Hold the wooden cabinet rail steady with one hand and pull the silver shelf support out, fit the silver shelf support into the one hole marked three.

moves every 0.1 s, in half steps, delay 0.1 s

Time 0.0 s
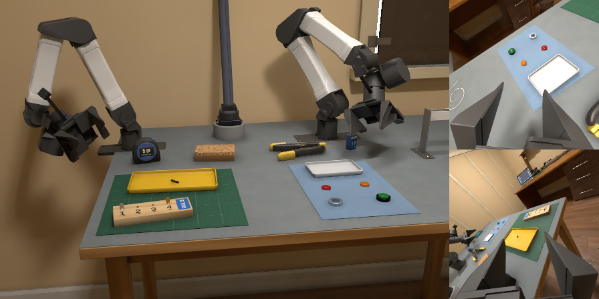C520 R419584507572515432436553444075 L592589525487564424425544550075

hold
R502504495494492513500 L490500495499502496500
R505508490485478529460 L472502489495506493460
R508510482475464548460 L450502476492512486460
R514512475468452561473 L433502465491518482460
R519512476463446565500 L428508457491520482465
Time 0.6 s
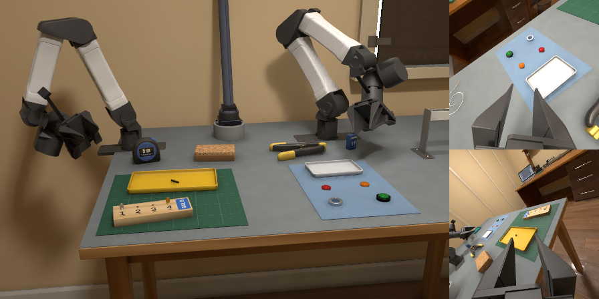C520 R419584506575518437437547438035 L587589524485563424429546552035

R522512474460442569500 L430516450493520481500
R524512472457440568500 L429510442490518478500
R525512469455438568500 L423494433484518476500
R525512465453438567500 L420480430477520472500
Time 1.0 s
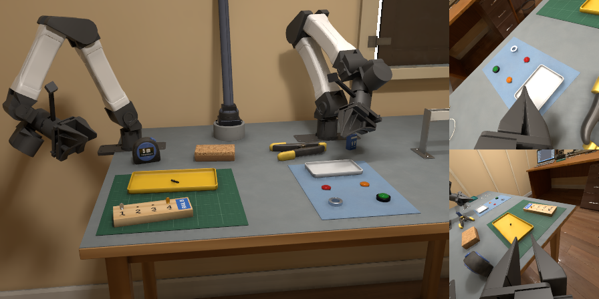C520 R422586501583531454447518417025 L573590518476562425442553562000

R526512460452436565500 L418474426472522470500
R524512457453438563500 L422470423472522470500
R522514455452438561500 L419464417469522469500
R520516456454440558500 L414458415467524470500
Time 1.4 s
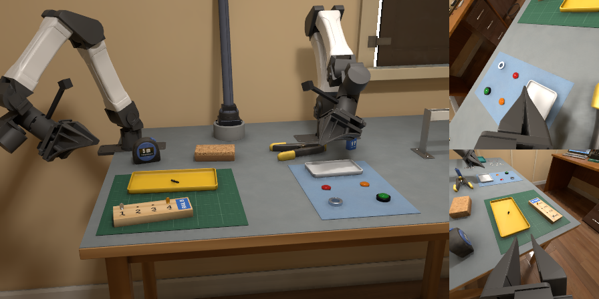C520 R426587495583547471473488404025 L557592512470562427459561568000

R518520457455440556500 L409460419466526472500
R515524456457442555500 L407468424468526472500
R515526454458444552500 L404476427470528473500
R512530453461444549500 L398476429472530472500
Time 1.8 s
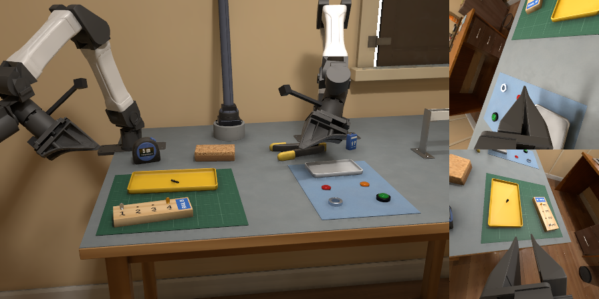C520 R430586488576562482507463407025 L542590503466558426478571566000

R511532451463446548500 L397474430473530474500
R511532449464446546500 L396478435475532473500
R511530449464448546500 L398488440479532472500
R511530449466450545500 L401498443482534470500
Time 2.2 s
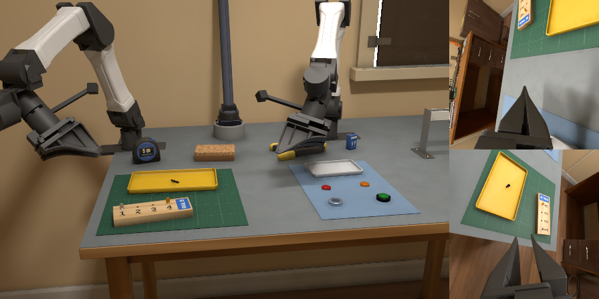C520 R433588482566574487539451422025 L527589494461556427497579562000

R510530447467450542500 L402502445482534470500
R510532447469452542500 L401504448484536470500
R512532446471452541500 L398508455486538469500
R509532452471454541500 L395514461487540471500
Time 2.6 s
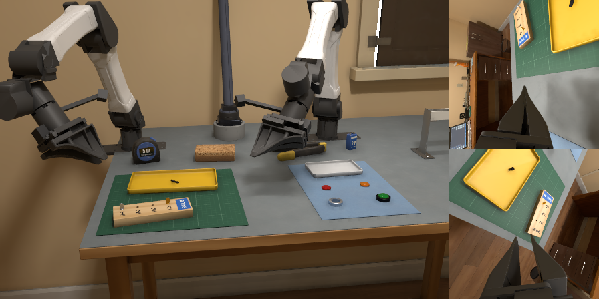C520 R437590475554583488565449443025 L511587485455554428515583553000

R508530454473456540500 L395518461488540468500
R505528456473456540500 L396524462490540468500
R501528452474456540500 L394528463490540468500
R501528452474458540500 L394534468490540468500
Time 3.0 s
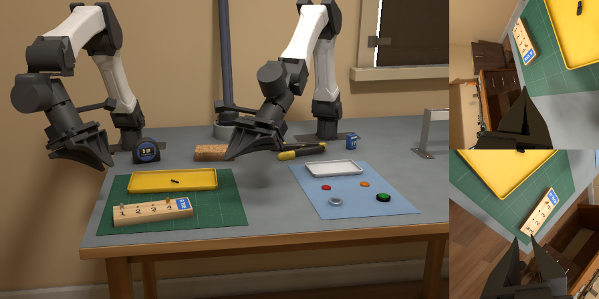C520 R440592469543590487583456466025 L495586477449553432533585542000

R503528456476458539500 L393542472492540467500
R502528461479458540500 L396550475492540467500
R500528461481458539500 L400552474494540466500
R498526460483460539500 L413554473494534468500
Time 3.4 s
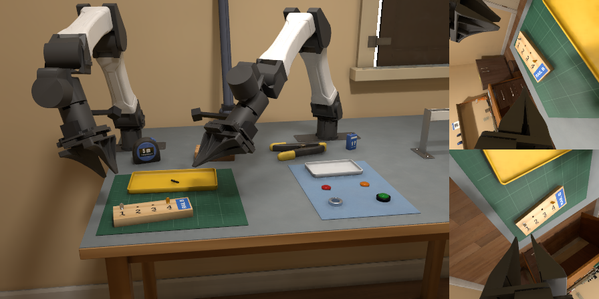C520 R442594464531594485594467487025 L479586469444553436548583527000

R497526463483460539500 L427556472497526469500
R494524466484462538500 L442556477501516474500
R495522470484462538500 L451558482506508481500
R494518472487464535500 L460558490
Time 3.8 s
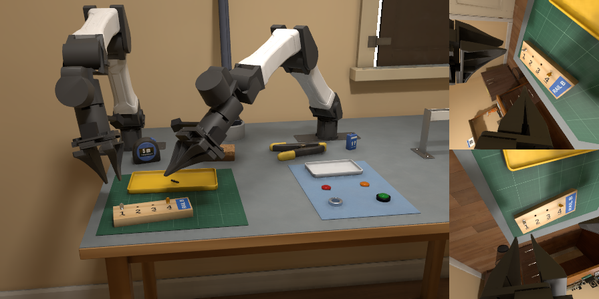C520 R444596461518597482598483507025 L465588463441554440558580515000

R494516472489470532500 L467558493510500488500
R493514477492476524500 L478552498
R492512479
hold
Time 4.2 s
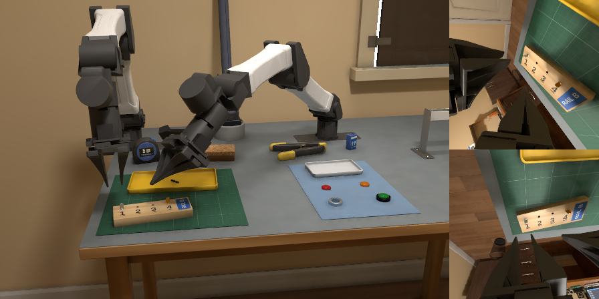C520 R444598459508598480598496522025 L459591460442556441561578514000

hold
R497508486 L499528503
R504518494506500504500 L487538501501498497500
R509528501512504504500 L478552498496496501500
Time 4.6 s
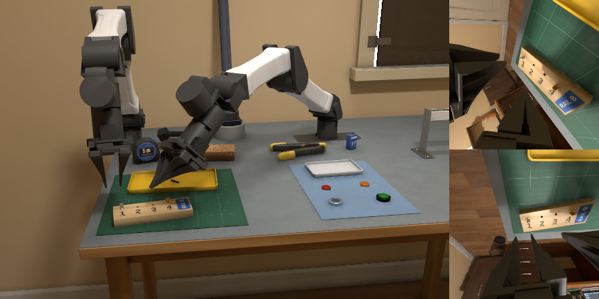C520 R444598458505598479597500525025 L458593460443558442562577516000

R515540505519506504500 L469566497495494504500
R516554513523506504500 L465580498494494507500
R514560514521504505500 L470584501495494504500
R511564513 L478580500
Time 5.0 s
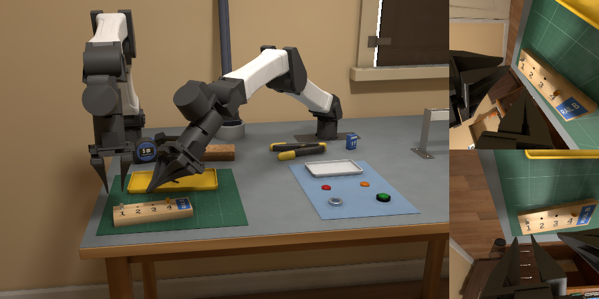C520 R445601457505599483597499524025 L456596460443556440561578514000

R505556509 L488566496
R504548505 L495554493
R501542504 L505548496502496499500
R500538500503502503500 L514554503506498493500
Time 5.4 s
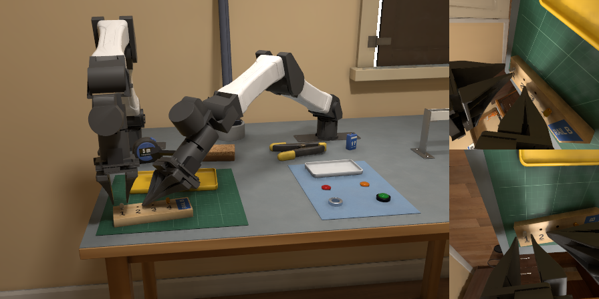C520 R446607459504599489597499523025 L454603460443554438560579514000

R502532499 L525580514513498484500
L533612526521498475500
L545646539528498468500
L557672549535498461500
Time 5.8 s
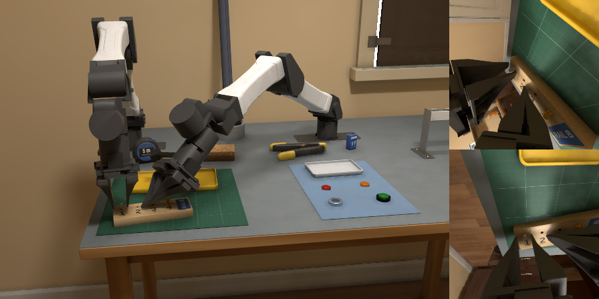C520 R446609459504599489597499523025 L454604460443553438560579513000

L560678550536498459500
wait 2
R503512507504500499500 L560674550
R506504511505500496500
R506502511504498494500
R506500511504498494475
hold
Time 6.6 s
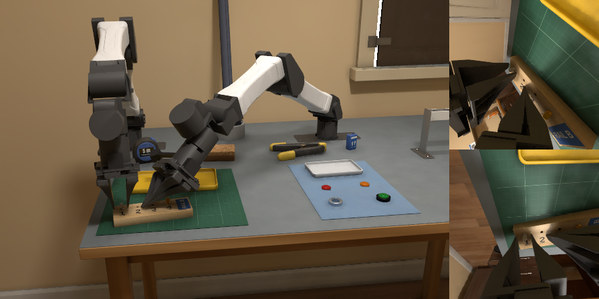C520 R446609459504599488597498523023 L454605460443554438560579514000

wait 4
R501480497495500498500
R501466487489498498500
R505468490490482497500
R511472494494466496500
R511464494492452497500
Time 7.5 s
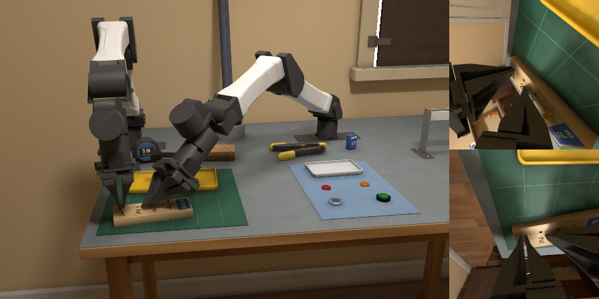C520 R446609459505599488597498525007 L454605460443554438560579514000

R508452493489442498500
R507450495489438498500
R507452495490436497500
R506456500493436498500
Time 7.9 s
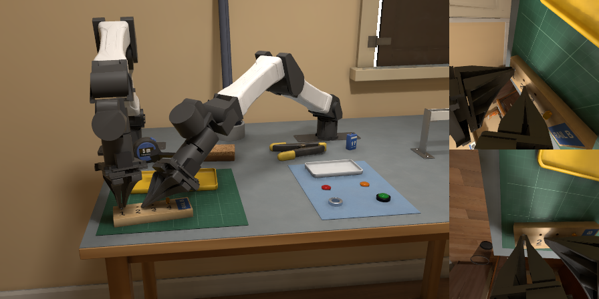C520 R447609459508599490589497545007 L454605460443554438560579514000

R504460500493442498500
R499456487488472502500
R493448475484508502500
R491448471484536502500
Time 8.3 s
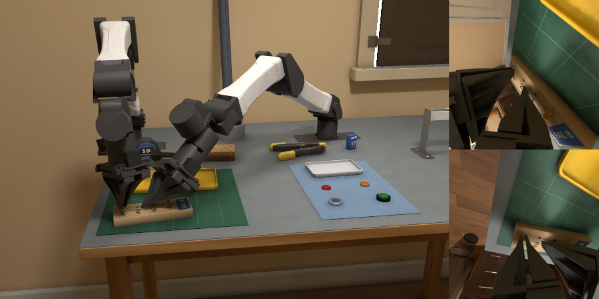C520 R447609459510599492578497563007 L454605460443554438560579514000

R491450476483554500500
R493456481485564499500
R493464488489568498500
R495464487489572498500
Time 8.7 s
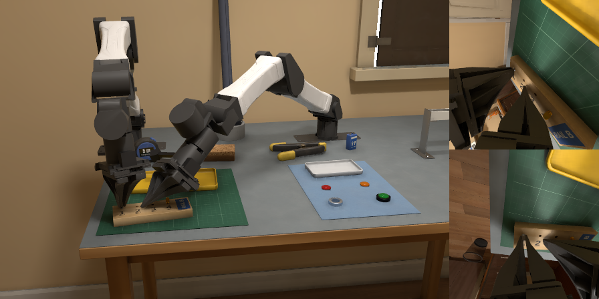C520 R446609459507599490588498547007 L454604460443554438560579513000

R495462487489572498500
R498460488487574499500
R498460488487574499500
R499460487486574497500
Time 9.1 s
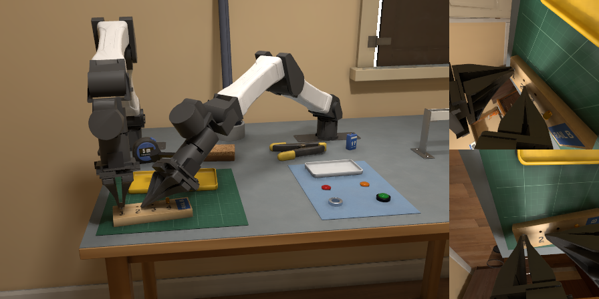C520 R446609459504599488598498519007 L454605460443554438560579513000

R499458485486574497500
R499458485486574497500
R501460487488566496500
R509466490492534495500
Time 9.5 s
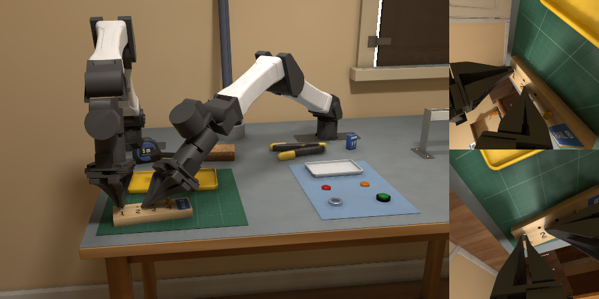C520 R446609459500599487599498488007 L454605460443554438560579513000

R517474494495498491500
R519476493495468491500
R517478494495448493500
R514478492493438494500
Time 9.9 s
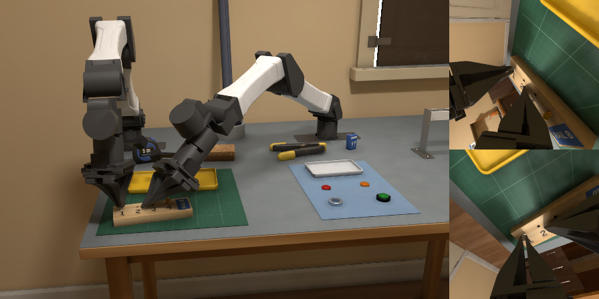C520 R446609459500599488599498484007 L454605460443554438560579513000

R513478495494432496500
R512478493494428496500
R512476493495426498500
R512466493492426497500
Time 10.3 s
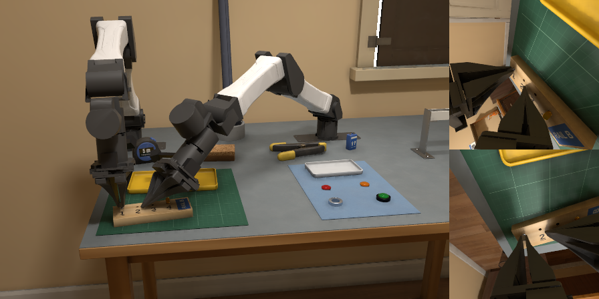C520 R447609459504599488599497512007 L454605460443554438560579513000

R512456493490426497500
R511456494490426497500
R511458494490426497500
R508462499493426498500
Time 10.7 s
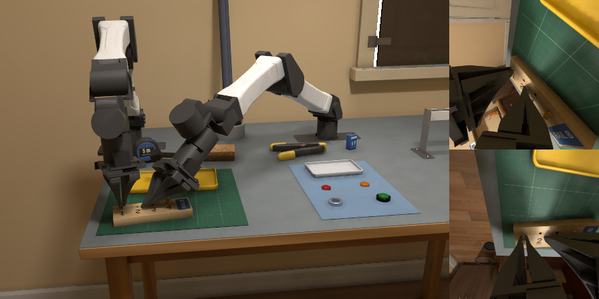C520 R447609459508599489591498541007 L454605460443554438560579513000

R507466502495432498500
R501460491489462500500
R494454479484498502500
R493454475483528500500
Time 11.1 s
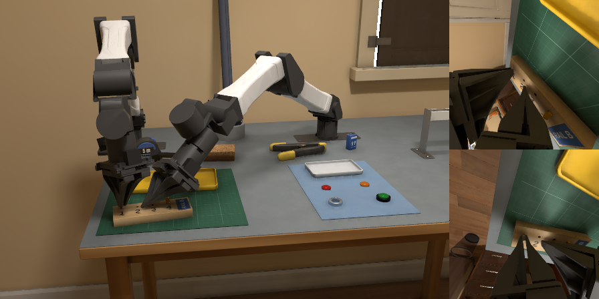C520 R447609459510599491578498563007 L454605460443554438560579513000

R493456477485544499500
R495460482487556499500
R495466487489560498500
R496464489489564498500
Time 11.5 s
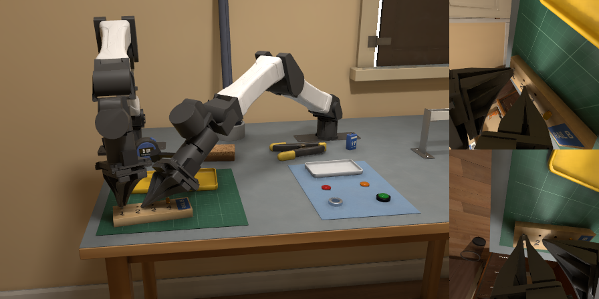C520 R446609459508599490586499550007 L454605460443554438560579513000

R495462487489562498500
R497460486489550498500
hold
hold
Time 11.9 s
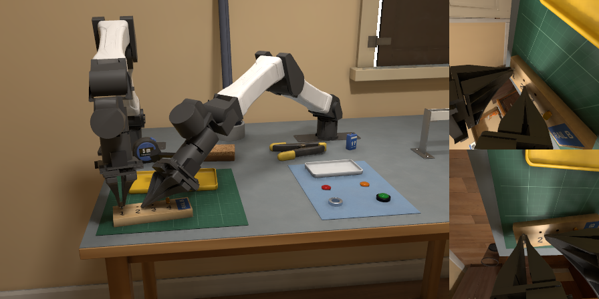C520 R446609459505599488596498528007 L454605460443554438560579513000

R497460486489530498500
R494460485488540496500
R494460485487552494500
R496460484485560495500
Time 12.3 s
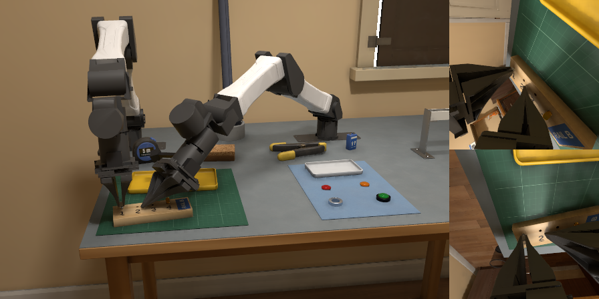C520 R446609459504599488599498517007 L454605460443554438560579513000

R496460484485562495500
R496460484486564497500
R496460484486564497500
R499462485486560497500
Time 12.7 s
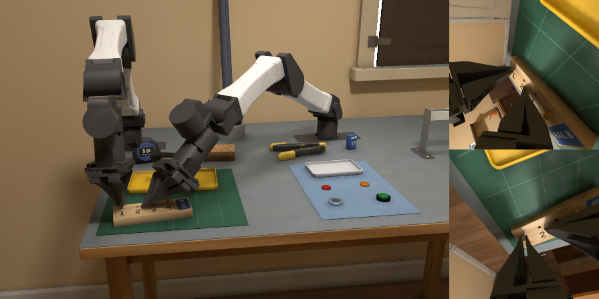C520 R446609459502599487600497492007 L454605460443554438560579513000

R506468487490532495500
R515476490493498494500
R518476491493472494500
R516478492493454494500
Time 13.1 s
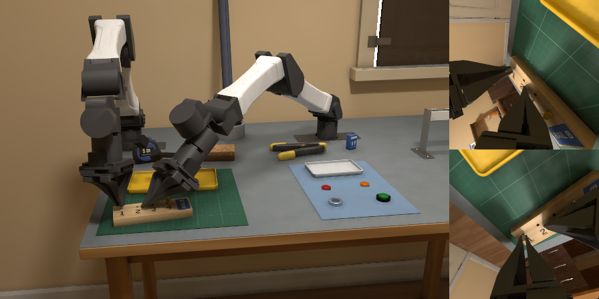C520 R446609459501599487597496478007 L454605460443554438560579513000

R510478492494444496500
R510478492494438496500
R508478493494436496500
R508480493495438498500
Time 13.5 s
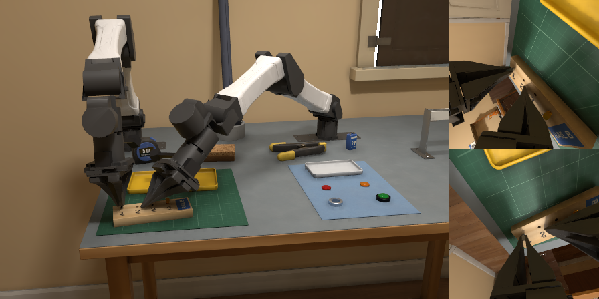C520 R446608459504599487600496499007 L454605460443554438560579513000

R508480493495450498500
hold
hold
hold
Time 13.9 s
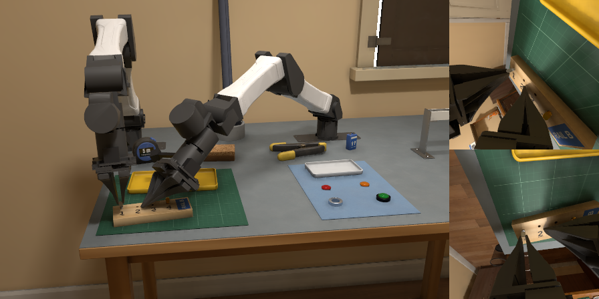C520 R447607458507599486598496520008 L454605460443554438560579513000

hold
R501480502498500501500 L547628540525498469500
R502474499496504501500 L541608536521498475500
L541606534
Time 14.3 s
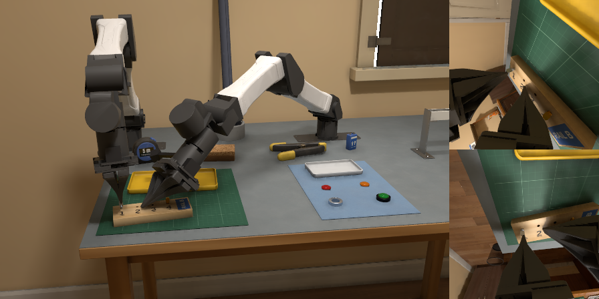C520 R447607458508599486597495522000 L454604460443553438559579513000

hold
L541608534
R500500500500500500500 L500500500500500500500
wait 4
R500500500500498500525 L507532508506500493500
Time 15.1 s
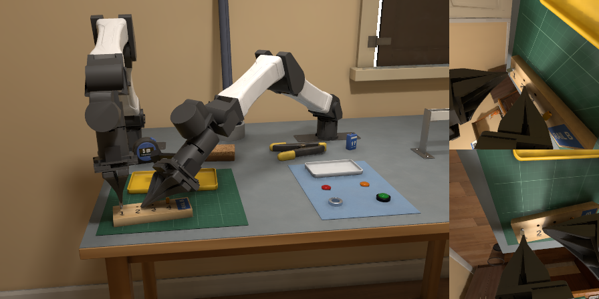C520 R447606458508599486598495521000 L453603460442551437558581512000

L516558515512500487500
L526588524518500480500
R500500500500500500500 L538616533524498472500
R496498500496510501500 L550646543530498465500
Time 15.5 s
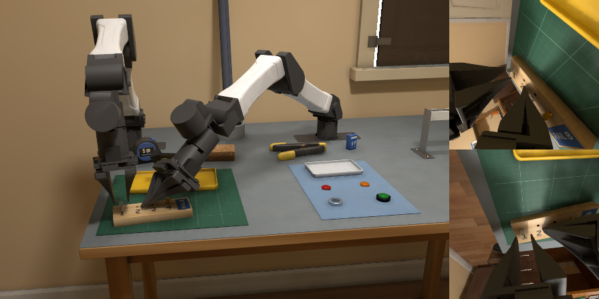C520 R447606458508599486598495521025 L453604460442552437558580512000

R494496500494520502500 L562670549534498459500
R492496501494530502500 L564674551536498459500
R492494501492534501500
R492486497489534500500 L564672551
R492482495487532501500
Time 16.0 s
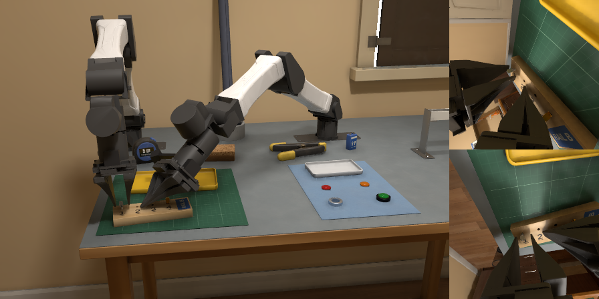C520 R446609459506599487599496513025 L453604460441551437558581512000

R490482491
R488486492490518502500
R489488493492512501500
hold
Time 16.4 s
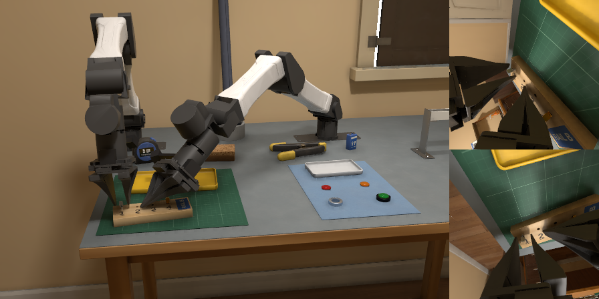C520 R446609460505599484600496502025 L453604460441551437558581512000

hold
R493482494
hold
R493478494492504501500
R493476494
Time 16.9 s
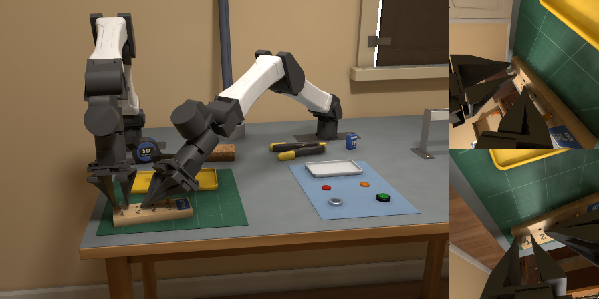C520 R446609460504599484600496500025 L453604460441551437558581512000

hold
R493476494
hold
hold
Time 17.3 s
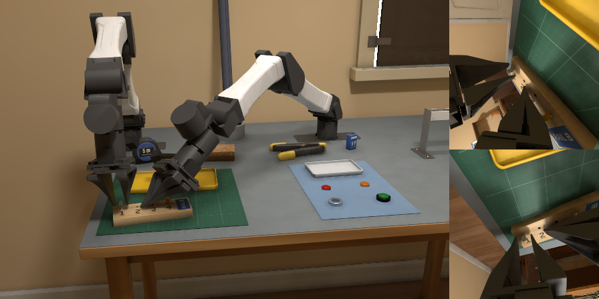C520 R446609459504598483600496500025 L453604460441551437558581512000

R492480497494504500475
hold
hold
hold
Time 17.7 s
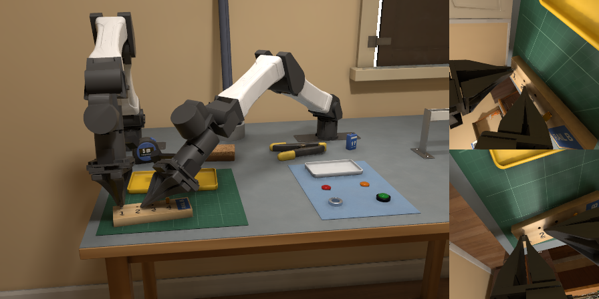C520 R446609459504598483600496500007 L453604460441551437558581512000

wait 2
R498470488489502500500
R503462484489496498500
R508468488496484501500
R512472493505468502500
R510464492503456503500
R505460490499450503500
R503484507501448504500
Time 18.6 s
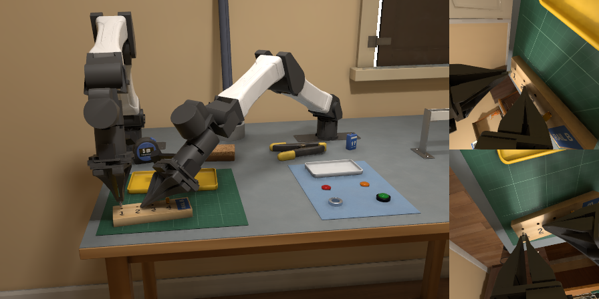C520 R447605457505598482600496508007 L453604460441551437558581512000

R501502521508448505500
R502506516508458503500
hold
hold
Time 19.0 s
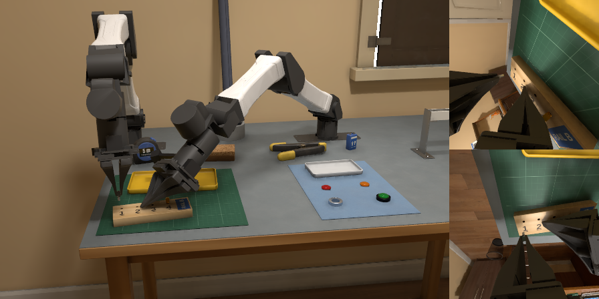C520 R446602457506598483596499528007 L453604460441551437558581512000

hold
R510498503498498501500 L548626535527498469500
R515490501496504500500 L532580522517500478500
R520488501494504500500 L521532516512500487500
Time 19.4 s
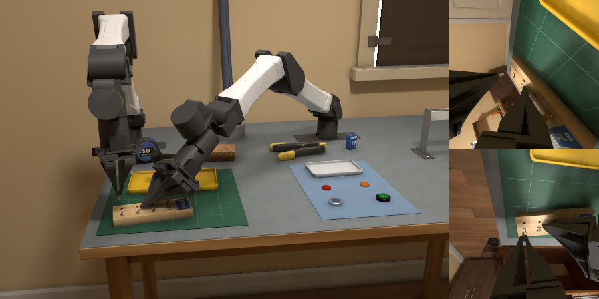C520 R446602458507598484594499534007 L453604460441551437558581512000

R525488503496506500500 L516488509508502493500
R528490511499506498500 L526456505516500498500
R533488520502508493500 L542432503530498501500
R546488519501512491500 L563426504543496505500
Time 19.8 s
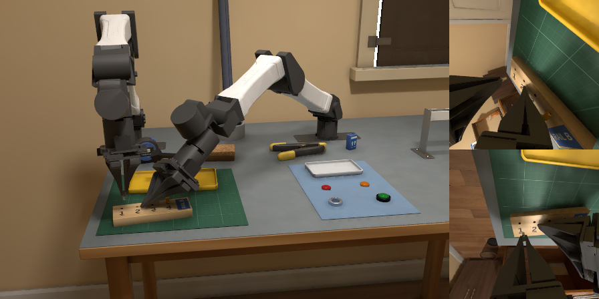C520 R449602458507598484594499533007 L454603460441552438558580512000

R561486520498516490500 L582432503550494507500
R570482516496516489500 L593464514553494504500
R572482515496514491500 L592496529555496498500
R556498513498514494500 L566508533539500500500
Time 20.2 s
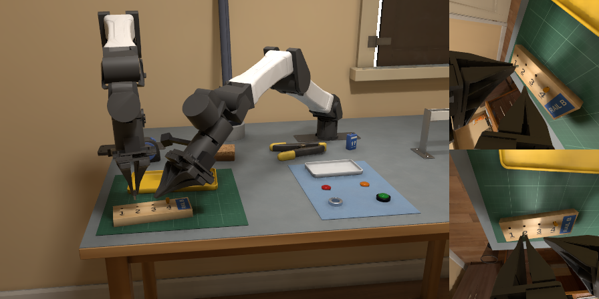C520 R455603461508599486596496529007 L463598459442562447557577528000

R538520511504512500500 L537514529522504502500
R521532509506510504500 L518536525513504501500
R511538507508508505500 L503554520509504501500
R505542507 L501548515507502497500
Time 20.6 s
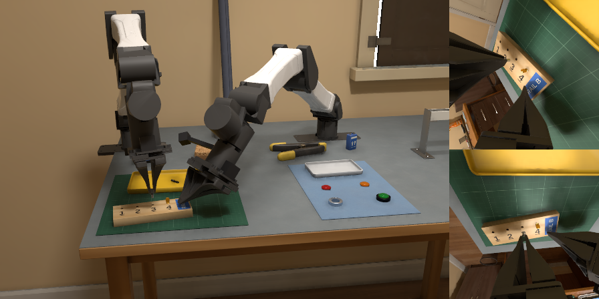C520 R462603463509599486597495525007 L473605461445571457559570541000

R500544506510504505500 L512558519511498489500
L526588529517496478500
R500528504 L537616535524494472500
L540620538525494471500
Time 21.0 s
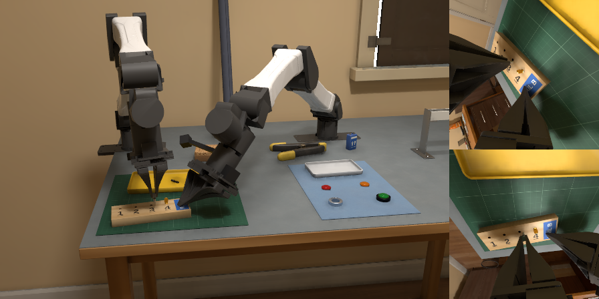C520 R462606463508599488597495523007 L472606462443570457558571540000

R500520504503502503500 L540620538
hold
L540618538525496471500
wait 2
R492514497498500507500
R486510492495500510500
R484514491496500512500
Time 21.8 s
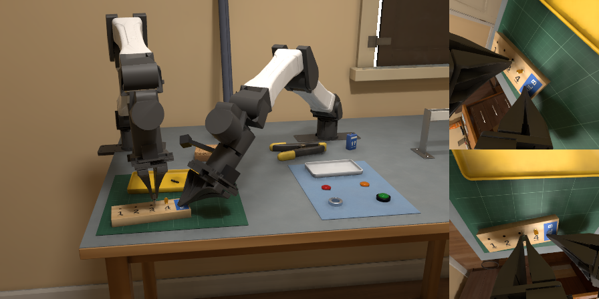C520 R462607463507599488597495523007 L472606462443571457558571540000

R487520494
R490524497501500508500
R494528500
R494534502507500506500
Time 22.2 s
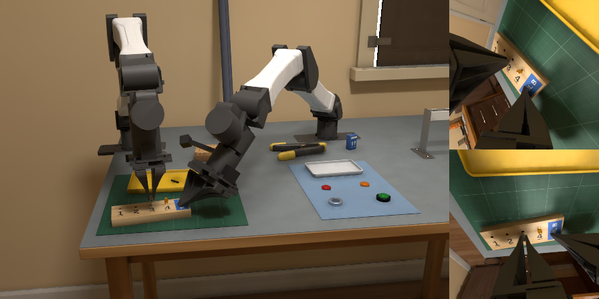C520 R461607462504599486598499522007 L472606462443571457558571540000

R497544503508500505500
hold
R498544505
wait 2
R503510507504498500500
R508484510500498496500
R508476510
R508478510
R507496512504498499500
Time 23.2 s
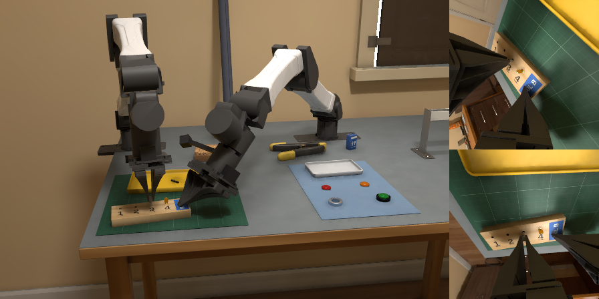C520 R461608462504599486598499522007 L472606462443571457558571540000

R505516513508498499500
R504530516511498500500
R502540516513498501500
R502542516
hold
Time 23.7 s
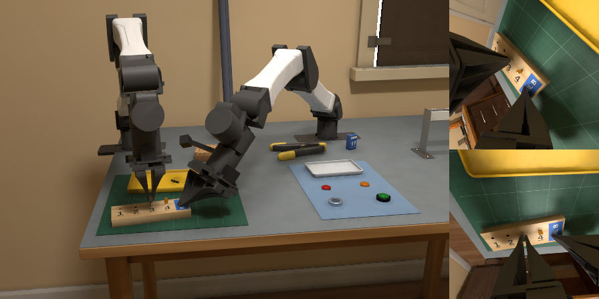C520 R461608463504599487597499522007 L472606462443571457558571540000

hold
R497550520516498503500
R495564526517498504500
R493582526520500503500
R492600529525500503500
R491610533529500504500
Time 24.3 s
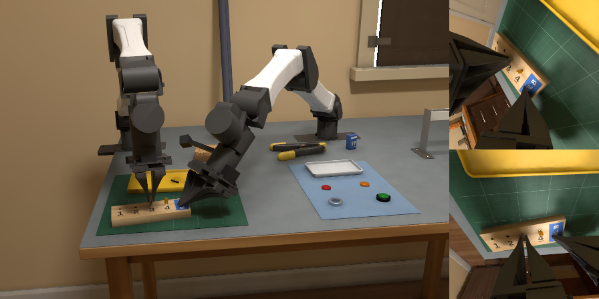C520 R460608463504599487598499522007 L472606462443571457558571540000

R491618538534498504500
R491618540534498504500
R490614542
R490614542533498502500
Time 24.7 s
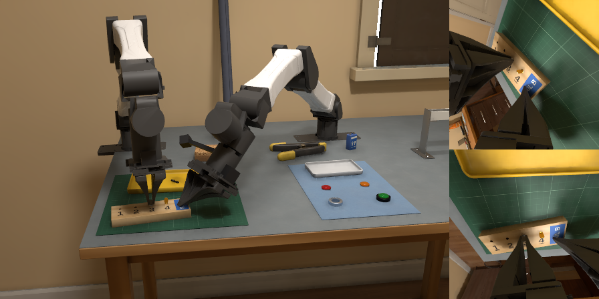C520 R460609463503599489598499522007 L472606462443571457558571540000

hold
hold
R490608540529498504500
R492582531520498503500
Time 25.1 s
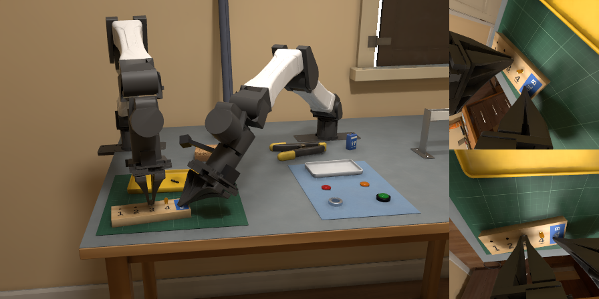C520 R460610463504599489598498522007 L472606462443571457558571540000

R494550517511498502500
R498524507504498500500
R502498499499498496500
R505478492492498497500
R508462486489498493500
R509460484487498494500
hold
R507460485
R507460485
R508464486490498495518 L539614536
R505480490495498498500 L536600533522496474500
R500498496497498499500 L530584527517496478500
R499504498500498500500 L523566521515498484500
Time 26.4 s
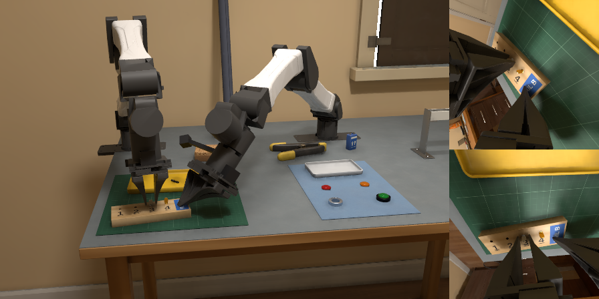C520 R460609462505599488597498522025 L472606462443571457558571540000

R499500498 L517546517510498488500
R502472499497498499500 L513510518508500493500
R503442501495498498500 L516470524505502496500
R500416511489496498500 L524440536502508493500
R493396522480494497500 L537414548499512487500
R487384544466492496500 L550396552491520482500
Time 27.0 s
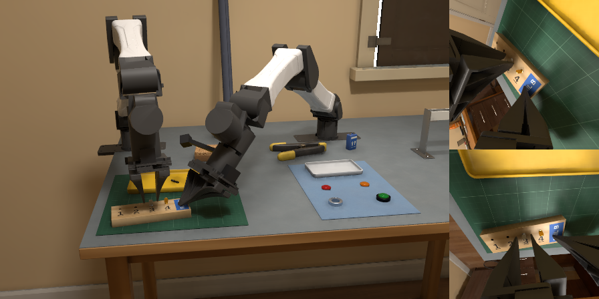C520 R460607462505599488597498522025 L473605462444571458558570541000

R479388568459492494540 L558388553483528477540
R476412578456492495540 L563396559479532474540
R481436569456492495540 L563420566480534471540
R487452550456492495521 L560446567484532470540
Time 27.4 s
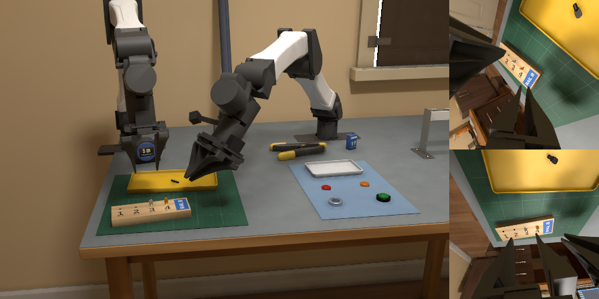C520 R457592472508596474597498525054 L478591468445573459567568531022

R491460533457492495500 L551466566489530472535
R493464520464494495500 L543476556491526476500
R493466511469496497500 L537482548492522479500
R495474504478496498500 L531484535
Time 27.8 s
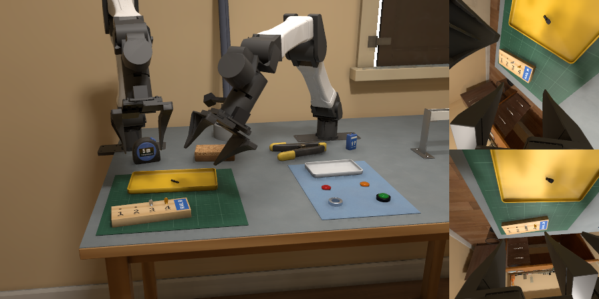C520 R455586482512590458596500527075 L484584476447576462577562517075

hold
hold
hold
hold
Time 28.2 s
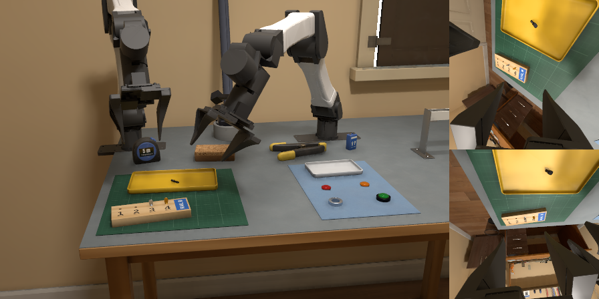C520 R454585484513587453596501528075 L487584479449578463580558511075

hold
hold
hold
hold
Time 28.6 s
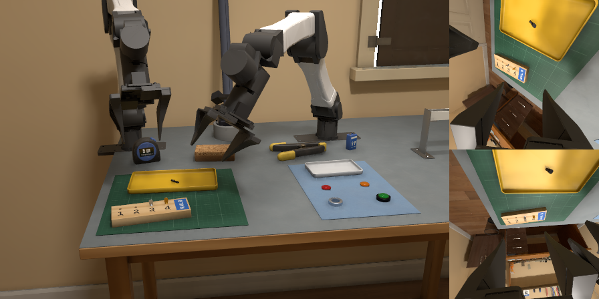C520 R454585484513587452596501528075 L487584479449578464581558511075

hold
hold
hold
hold
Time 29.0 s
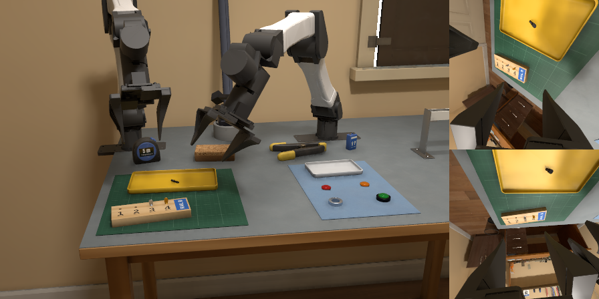C520 R454585484513587452596501528075 L487584479449578464581558511075

done
